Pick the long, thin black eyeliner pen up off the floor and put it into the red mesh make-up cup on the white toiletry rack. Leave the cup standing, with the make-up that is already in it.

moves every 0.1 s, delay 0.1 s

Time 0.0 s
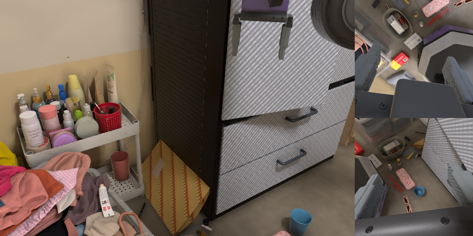C530 R648573425420560507493480598094e745518360 L550562424500600500597500478094e582453367

hold
L498502500500498500500
L494505500500494499500
L489509500500488498500
L484513501500483496500
L480516502500479496500
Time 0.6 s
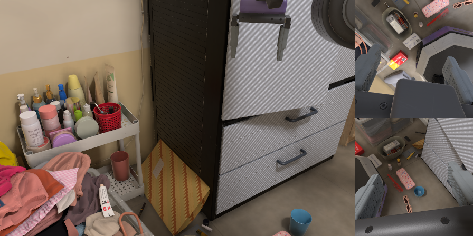C530 R648573425420560507493480598094e745518360 L549563424501600500599499483094e581453369

L478518502499477495500
L477518502499476496500
L477518502500475495500
L477518502500475496500
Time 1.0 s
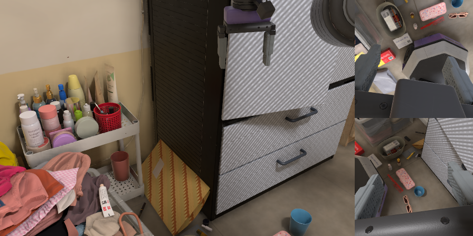C530 R648573425420560507493480598094e745518360 L542569424506600500600494507094e574454377

L476519502500475495500
L476519502500475496500e478509523
L476519502500475495500
L477518503500475496500
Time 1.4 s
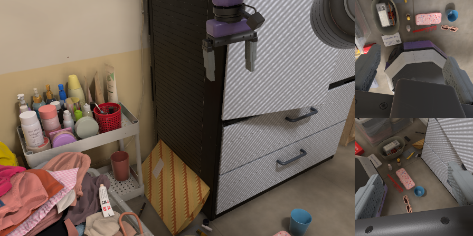C530 R648573425420560507493480598094e745518360 L535575425512599503593488535094e566456384

L477518504500475495500
L477518504499475495500
L477519505499475495500
L477518506499475496500
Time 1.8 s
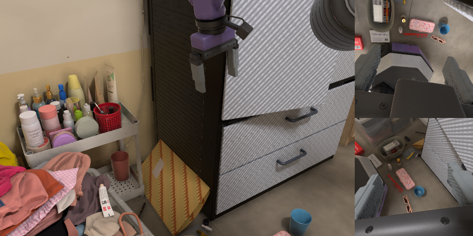C530 R648573425420560507493480598094e745518360 L527581426516599506579484559094e558460390

L478518507500475496500
L478518509500475496500
L479518510500475495500
L479518512500475495500e479517514
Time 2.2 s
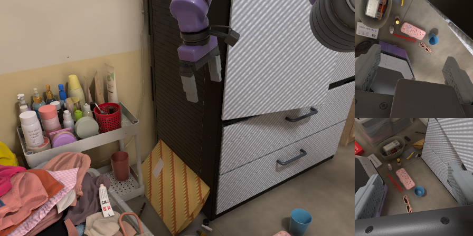C530 R648573425420560507493480598094e745518360 L520587428519598510558481579094e549464395

L480517513500475495500
L480517513500476496500
L480517514500476496500
L480517515500475496500
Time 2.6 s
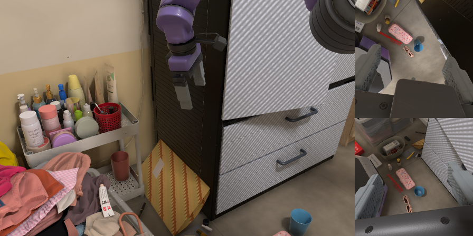C530 R648573425420560507493480598094e745518360 L513593432521597515533478592094e542470399

L480517516500475495500
L481517517500475495500
L481517517500475495500
L481517517500475496500
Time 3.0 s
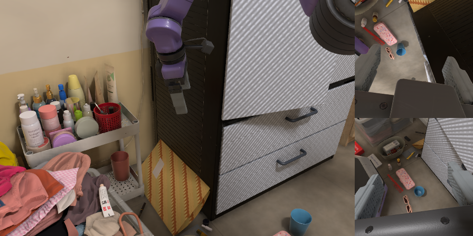C530 R648573425420560507493480598094e745518360 L507598437521596521505478597094e535476402

L480517516500475496500
L480517516500475496500
L480517517500475495500
L480517517500475495500e489521508
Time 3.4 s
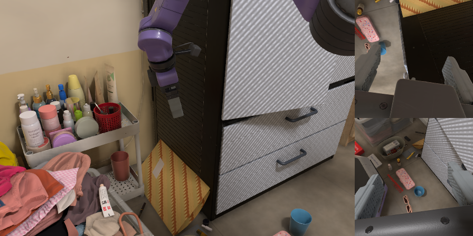C530 R648573425420560507493480598094e745518360 L500604442519595526477479595094e530482405

L480516517500475495500
L480516516500475496500
L480516517500475496500
L479517516500475496500
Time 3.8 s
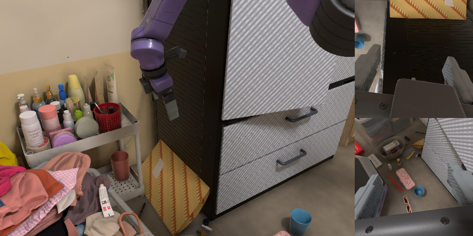C530 R648573425420560507493480598094e745518360 L494610448517594531450481585094e526489407

L480517517500475495500
L479517516500475495500
L480517516500475495500
L479517516500476496500
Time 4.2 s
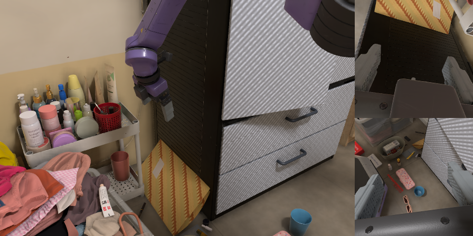C530 R648573425420560507493480598094e745518360 L487615453513593534428485567094e523496409

L480517516500475496500
L480516516500476496500
L482516515500477496500
L484514513500480496500
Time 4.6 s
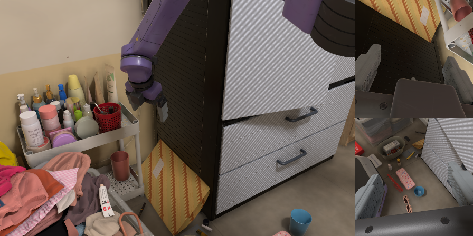C530 R648573425420560507493480598094e745518360 L481621458508593537411490545094e521504410

L487511510500484497500
L491507507500489498500
hold
hold
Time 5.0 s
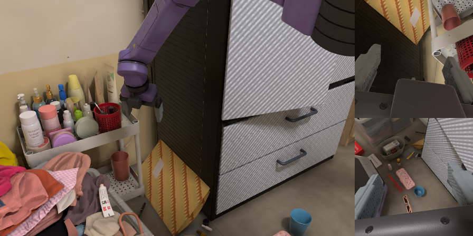C530 R648573425420560507493480598094e745518360 L476625462504592538404494526094e521511411

hold
hold
L500500500e503501502
R500502500 L500502500
R500505500e500505500 L500505500e503507502
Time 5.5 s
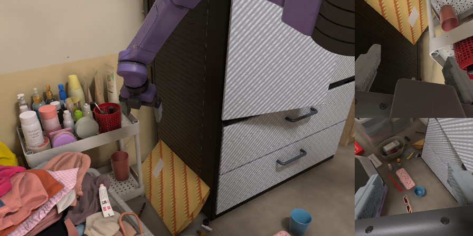C530 R648573425420560507493480598094e745518360 L476625462504592538403494524094e521511412

R500510500e500510500 L500510500e501511501
R500515500e500516499 L500515500e501516500
R500519500e500520499 L500519500e500519500
R500524500e500525500 L500524500e500524500
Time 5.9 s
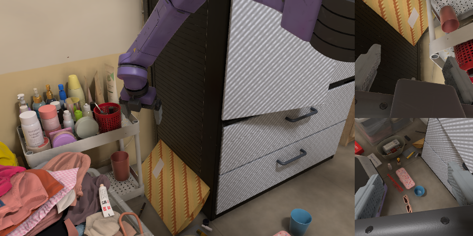C530 R648576425420560507493480598094e745521360 L475628462504592538403494524094e521514412

R500528500e500527500 L500528500e499528500
R500532500e500530500 L500532500e499532500
R500535500e500532500 L500535500e499534500
R500534500e500531500 L500534500e499533500
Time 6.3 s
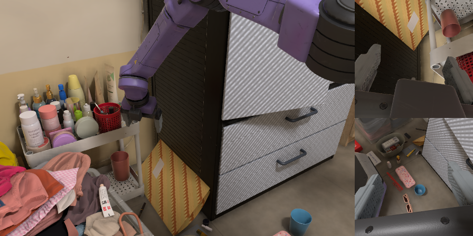C530 R648585425420560507493480598094e745529360 L475637462504592538403494524094e521523412

R500529500e500528500 L500529500e499529500
R500527500e500526500 L500526500e500527500
R500526499e500527500 L500526500e500526500
R500525499e500525500 L500524500e500525500
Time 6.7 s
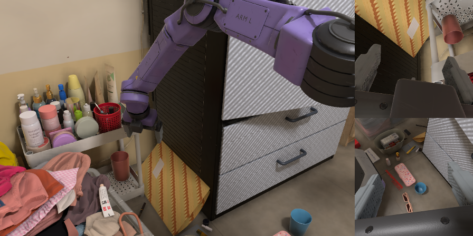C530 R648595425420560507493480598094e745539360 L475647462504592538403494524094e521533412

R500525500e500526499 L500526500e500526500
R501527500e500527500 L500527499e500527500
R500528500e500528500 L500527499e500528500
R500529500e500529500 L500528500e500528500
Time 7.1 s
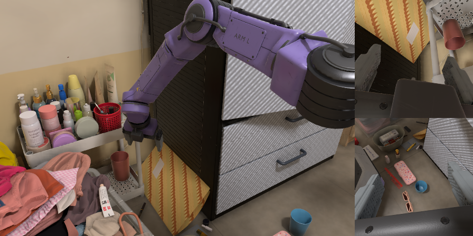C530 R648603425420560507493480598094e745547360 L475655462504592538403494524094e521541412

R500529500e500529500 L500529500e500529500
R500527500e500528500 L500527500e500528500
R500528500e500528500 L500528500e500528500
R500527500e500528500 L500527500e500527500
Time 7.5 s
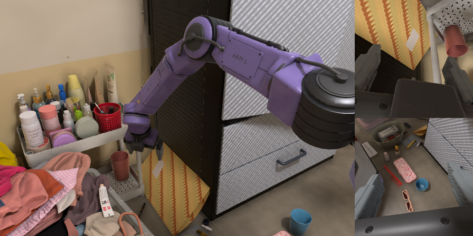C530 R648612425420560507493480598094e745557360 L476665462504592538403494524094e521551412

R500526500e500526500 L500525500e500526500
R500526500e500527500 L500527500e500527500
R501526500e500527500 L500526500e500527500
R500528500e500528500 L500529500e500529500
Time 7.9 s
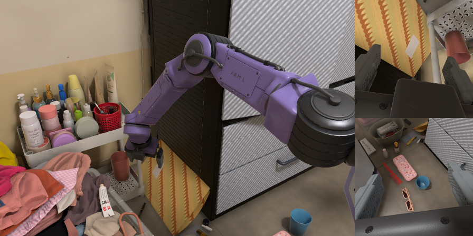C530 R648621425420560507493480598094e745565360 L475673462504592538403494524094e521559412

R500528500e500528500 L500527500e500528500
R500530500e500529500 L500530500e500530500
R500529500e500529500 L500529500e500529500
R500529500e500529500 L500529500e500529500
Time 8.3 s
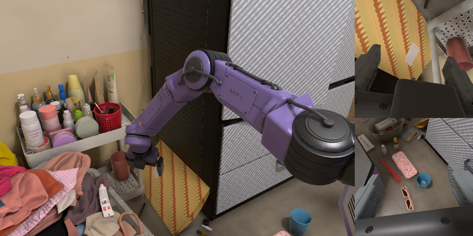C530 R648630425420560507493480598094e745575360 L475682462504592538403494524094e521568412

R500528500e500528500 L500528500e500528500
R500528500e500528500 L500527500e500528500
R500529500e500529500 L500528500e500528500
R500527500e500528500 L500527500e500527500
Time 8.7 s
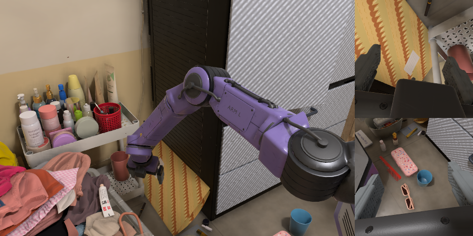C530 R648640425420560507493480598094e745584360 L476692462504592538403494524094e521578412

R500526500e500526500 L500526500e500526500
R500525500e500525500 L500525500e500526500
R500527500e500527500 L500527500e500527500
R500526499e500526500 L500526500e500526500
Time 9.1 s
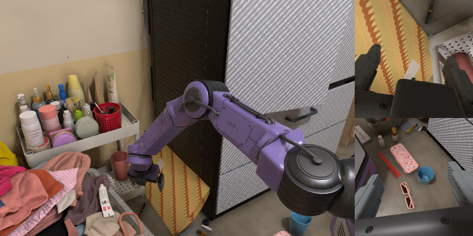C530 R648648425420560507493480598094e745592360 L475700462504592538403494524094e521586412

R500525499e500525499 L500525500e500525500
R500523500e500524499 L500523500e500524500
R500522500e500525499 L500522500e501523500
R500519500e500523499 L500519500e501520500
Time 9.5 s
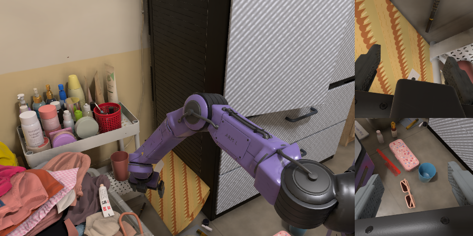C530 R648656425420560507493480598094e745601360 L475708462504592538403494524094e521595412

R500515500e500518499 L500514500e501515500
R501510500e499511501 L500510500
Re500506500
R500502500
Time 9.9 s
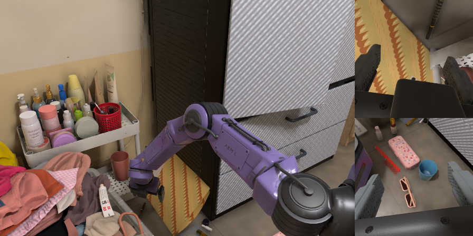C530 R648662425420560507493480598094e745607360 L475714462504592538403494524094e521600412

hold
hold
hold
L499502499500500500497
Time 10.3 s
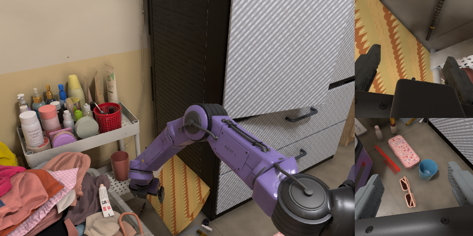C530 R648662425420560507493480598094e745608360 L475714462504592538403494524094e521601412

L494509497
L487519494500500500497
L479531490
L473538487500499500497
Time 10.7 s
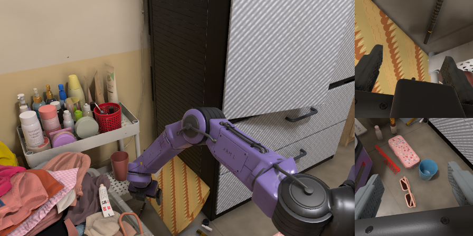C530 R648662425420560507493480598094e745608360 L473718461504592538403494524088e520603412

L473538486
L477535486500499500497
L484529486
L489524488500500500497
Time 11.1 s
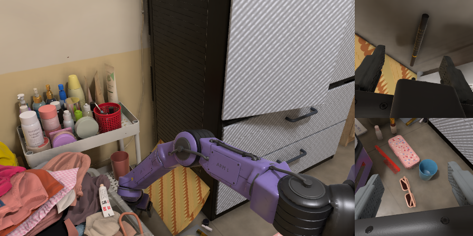C530 R648662425420560507493480598094e745608360 L465730457504593537403494524082e515617408

L493520489
L495516491500500500497
L497511494
L498505497501500500497
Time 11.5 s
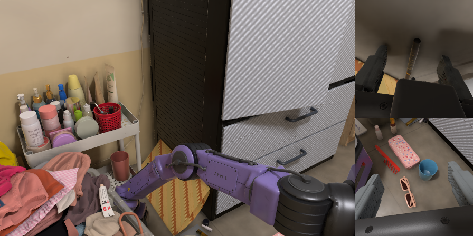C530 R648662425420560507493480598094e745608360 L463736453504593537403494524076e513625405

hold
L499501499500500501497
hold
L499501499500500501497
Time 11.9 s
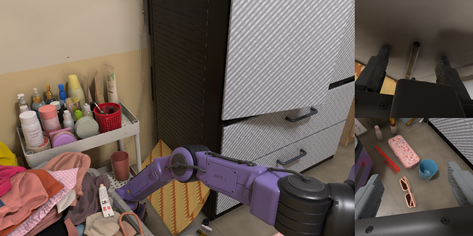C530 R648662425420560507493480598094e745608360 L463737453504592538403495524070e513627404

hold
L499501499500500500497
hold
L499501500500500501497
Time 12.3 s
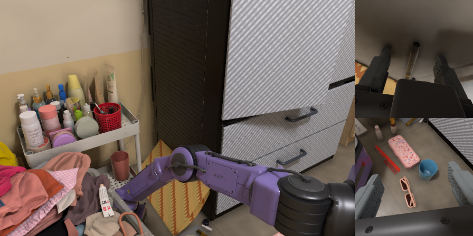C530 R648662425420560507493480598094e745608360 L463737453504592538403494524065e513626404

L499501500500500501500
L500501500500500501497
hold
L500501500500500500497
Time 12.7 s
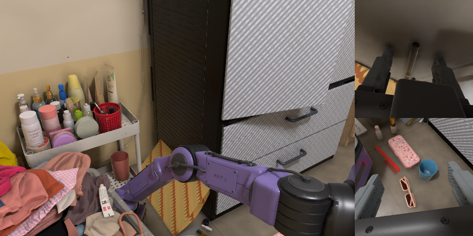C530 R648662425420560507493480598094e745608360 L463737453504592538403494524059e513626404

hold
L500501500500500500497
hold
L500501500500500501497
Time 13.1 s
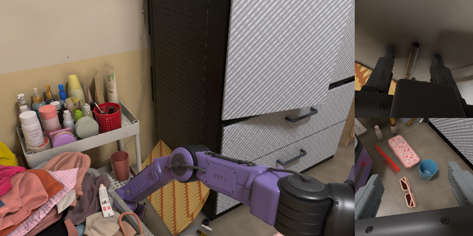C530 R648662425420560507493480598094e745608360 L463737453504592538403494524053e513627404

hold
L500501500500500500497
hold
L500501500500500500497
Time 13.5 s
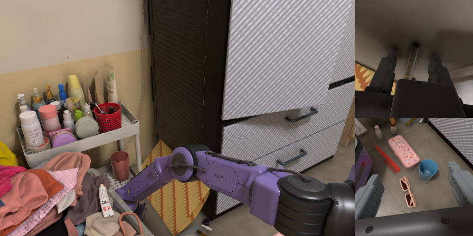C530 R648662425420560507493480598094e745608360 L463737453504592538403494524048e513626404

hold
L500501500500500501497
hold
L500501500500500500497
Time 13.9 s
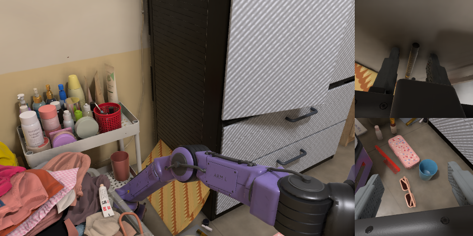C530 R648662425420560507493480598094e745608360 L463737453503592538403494524042e513626404

hold
L500501500500500500497
hold
L500501500500500500497
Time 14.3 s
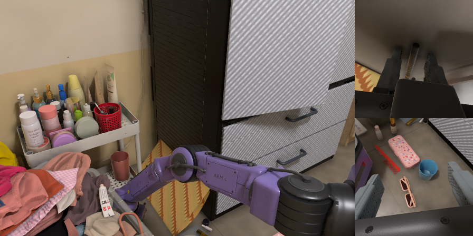C530 R648662425420560507493480598094e745608360 L463737453504592538403494524036e513627404

hold
L500501500500500500497
hold
L500500500500500500497
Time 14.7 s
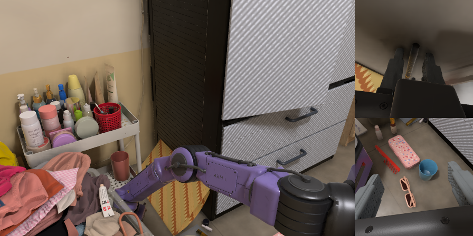C530 R648662425420560507493480598094e745608360 L463737453504593538403494524030e513627404

hold
L500500500500500500497
hold
L500500500500500500497
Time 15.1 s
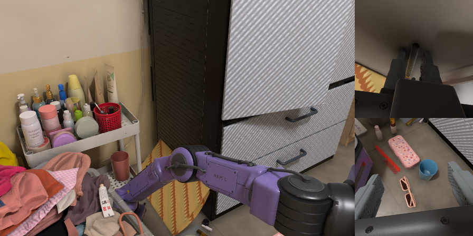C530 R648662425420560507493480598094e745608360 L463737452504593538403494524024e513627404

hold
L500500501500500500497
hold
L500500501500500500497
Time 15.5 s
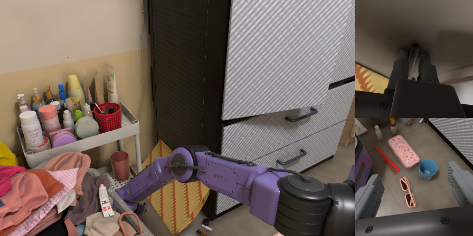C530 R648662425420560507493480598094e745608360 L463737452504593538403494524018e513627404

L500500500
L500500500500500500497
hold
L500500500500500500497
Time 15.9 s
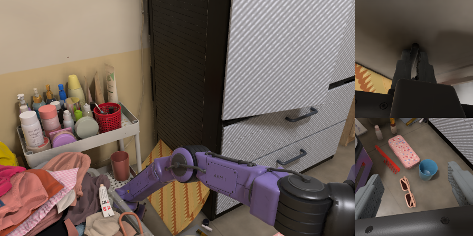C530 R648662425420560507493480598094e745608360 L463737453504593538403494524012e513627404

hold
L500500500500500500497
hold
hold
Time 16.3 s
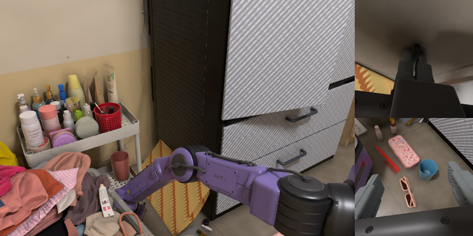C530 R648662425420560507493480598094e745608360 L463737453504593538403494524008e513627404

hold
L503489505500501501500
L507478510500502502500e506473511
L511461516501503504500e510457518
L514450520501505506500e515445519
L515441523501509510500
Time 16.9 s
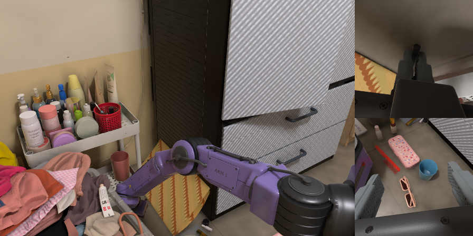C530 R648662425420560507493480598094e745608360 L464732455503593538404493525008e514620407

L515435524501512514500
L514432523501515517500
L512429522501516519500
L508427519501516519500e534443503
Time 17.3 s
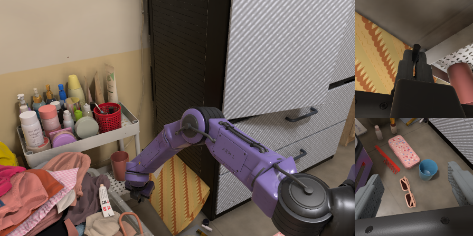C530 R648662425420560507493480598094e745608360 L469712463495592539409480536008e520600412

L504426516501516519500
L499426513501516518500
L497425511501516518500
L496425510500515517500
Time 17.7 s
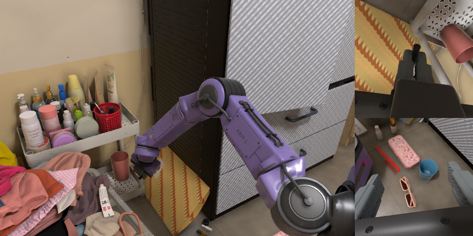C530 R648662425420560507493480598094e745608360 L471689468483589543423461550008e531582411

L496425510500515517500e531462488
L496425510501515517500e531466488
L496425510501515518500e529469486
L495425510501515518500e526471484
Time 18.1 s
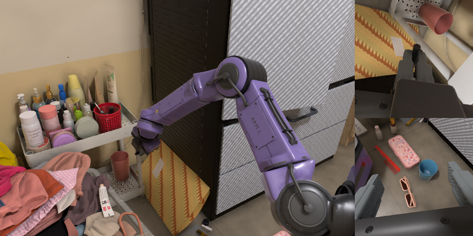C530 R648662425420560507493480598094e745608360 L470665471474585547441448562008e540568407

L495425510501515518500e523474483
L492426511501516518500e518478483
L489428512501516518500e512482484
L484431514501516519500e504486486
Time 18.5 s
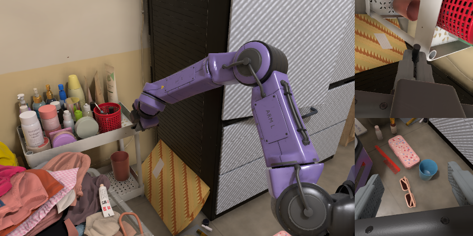C530 R648662425420560507493480598094e745608360 L468640474466578553464437569008e548559402

L481435514502516519500e498489487
L480440515502516518500
L481445513502515517500
L484455511501513514500
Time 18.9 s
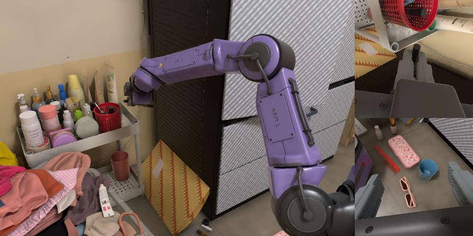C530 R648662425420560507493480598094e745608360 L463619479461569560491432573008e548555398

L488464508501510511500
L492478506501506507500
L496489503
hold
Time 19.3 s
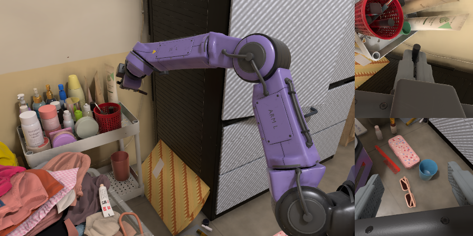C530 R648662425420560507493480598094e745608360 L458606482460564566510431572008e545554395

L500499500
hold
hold
L497499502498501503500
L493499504496503507500
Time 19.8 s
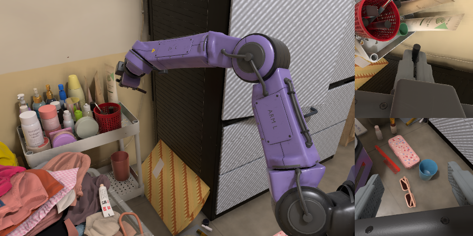C530 R648662425420560507493480598094e745608360 L458605482460563567511431572008e545554395

L487498506494506512500
L484497508492507515500
L481496509491509517500
L480495510490509519500
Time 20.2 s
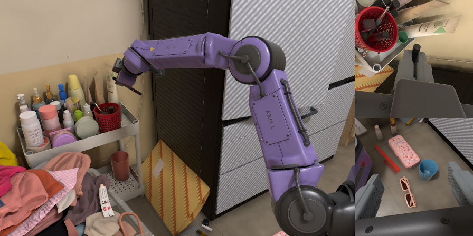C530 R648662425420560507493480598094e745608360 L454604484456562565524439575008e544556397

L478496510490510520500
L478495511490510520500
L478495511490510520500
L479495511489510520500
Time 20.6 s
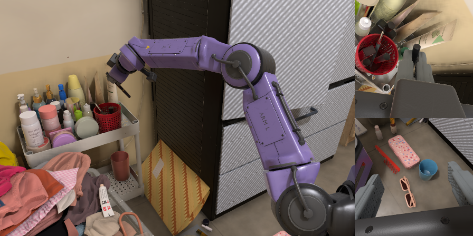C530 R648662425420560507493480598094e745608360 L447603487450559563544455578008e540561401

L479495511489510520500
L479495511489510520500
L478495511490510520500
L479496511490510520500
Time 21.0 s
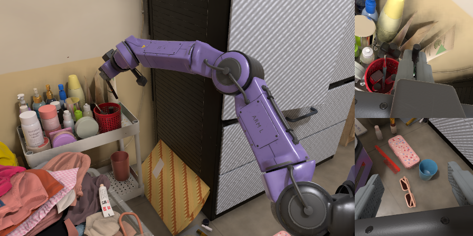C530 R648662425420560507493480598094e745608360 L440602491444556561560477576008e536566404

L482503509491509518500
L487513507493507515500
L493524503496504509500
L498532500498502505500
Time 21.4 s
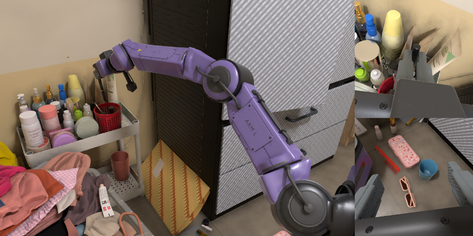C530 R648662425420560507493480598094e745608360 L434603494440551562570497571008e532571405

L502533498e501502502
L503532497e500501501
L503530497e499501500
L503529497e496500498
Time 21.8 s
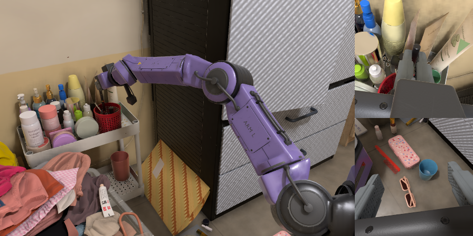C530 R648662425420560507493480598094e745608360 L434614493439550562571500570008e531572406

L503529496e494500497
L504529497e493501496
L503527497e492501496
L503524498e491502496
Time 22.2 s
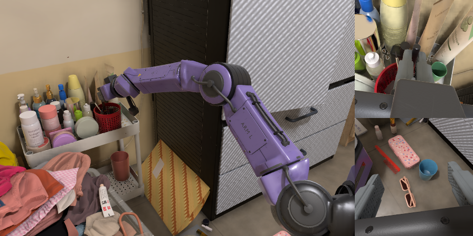C530 R648662425420560507493480598094e745608360 L435623492439550562571500571008e530572405

L502517498e493501497
Le496501498
hold
hold
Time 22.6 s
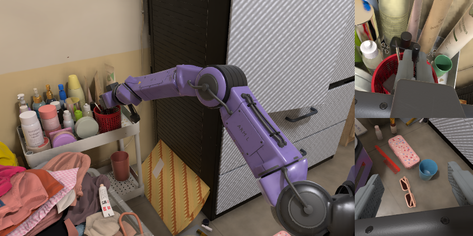C530 R648662425420560507493480598094e745608360 L436629492439550562571500571008e528573404

hold
L500499500500500500513
hold
hold
hold
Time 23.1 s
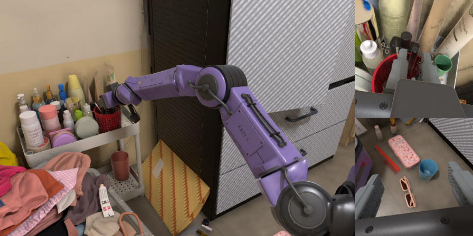C530 R648662425420560507493480598094e745608360 L436628492439550562571500571021e528573404

L500499499
L502491497
L505481494
L511469489499500499500
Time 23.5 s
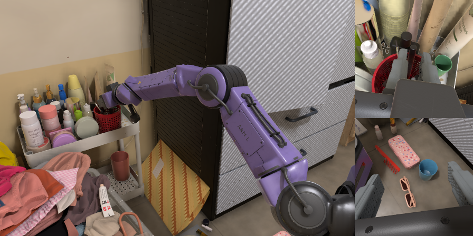C530 R648662425420560507493480598094e745608360 L436628492439550562571500571021e528572404

L517462482498499497500
L526462473495498492500
L533465465493496487529e546469493
L537470460491495484500e548473492
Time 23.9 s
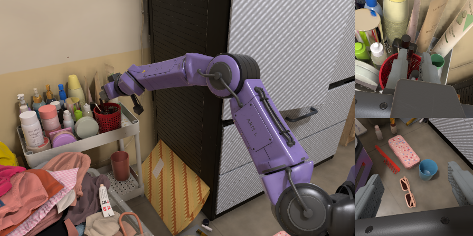C530 R648662425420560507493480598094e745608360 L441618487440552560571499571021e535564401

L538473459490495483540e544477491
L535477462491495485540
L529481468492496487514
L519488479494497491500
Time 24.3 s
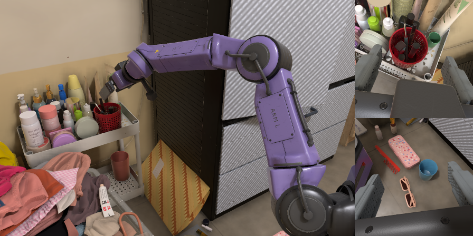C530 R648662425420560507493480598094e745608360 L453608475448567552567494574090e549556398

L510495489
hold
L501500499
hold
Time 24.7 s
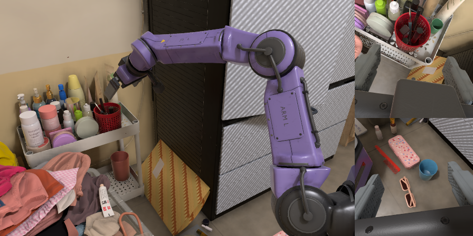C530 R648662425420560507493480598094e745608360 L458605469452574548564492576094e553553396

hold
hold
hold
hold
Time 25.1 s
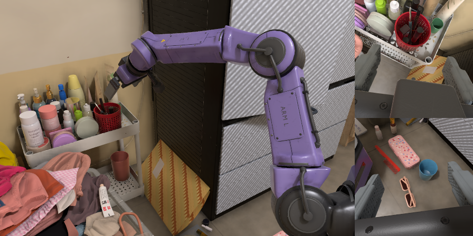C530 R648662425420560507493480598094e745608360 L458605469452574547564492576094e553553396

hold
hold
hold
hold
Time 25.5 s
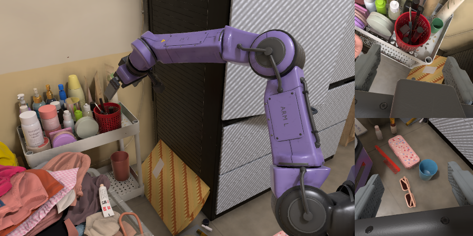C530 R648662425420560507493480598094e745608360 L458605469452574547564492576094e553553396

done
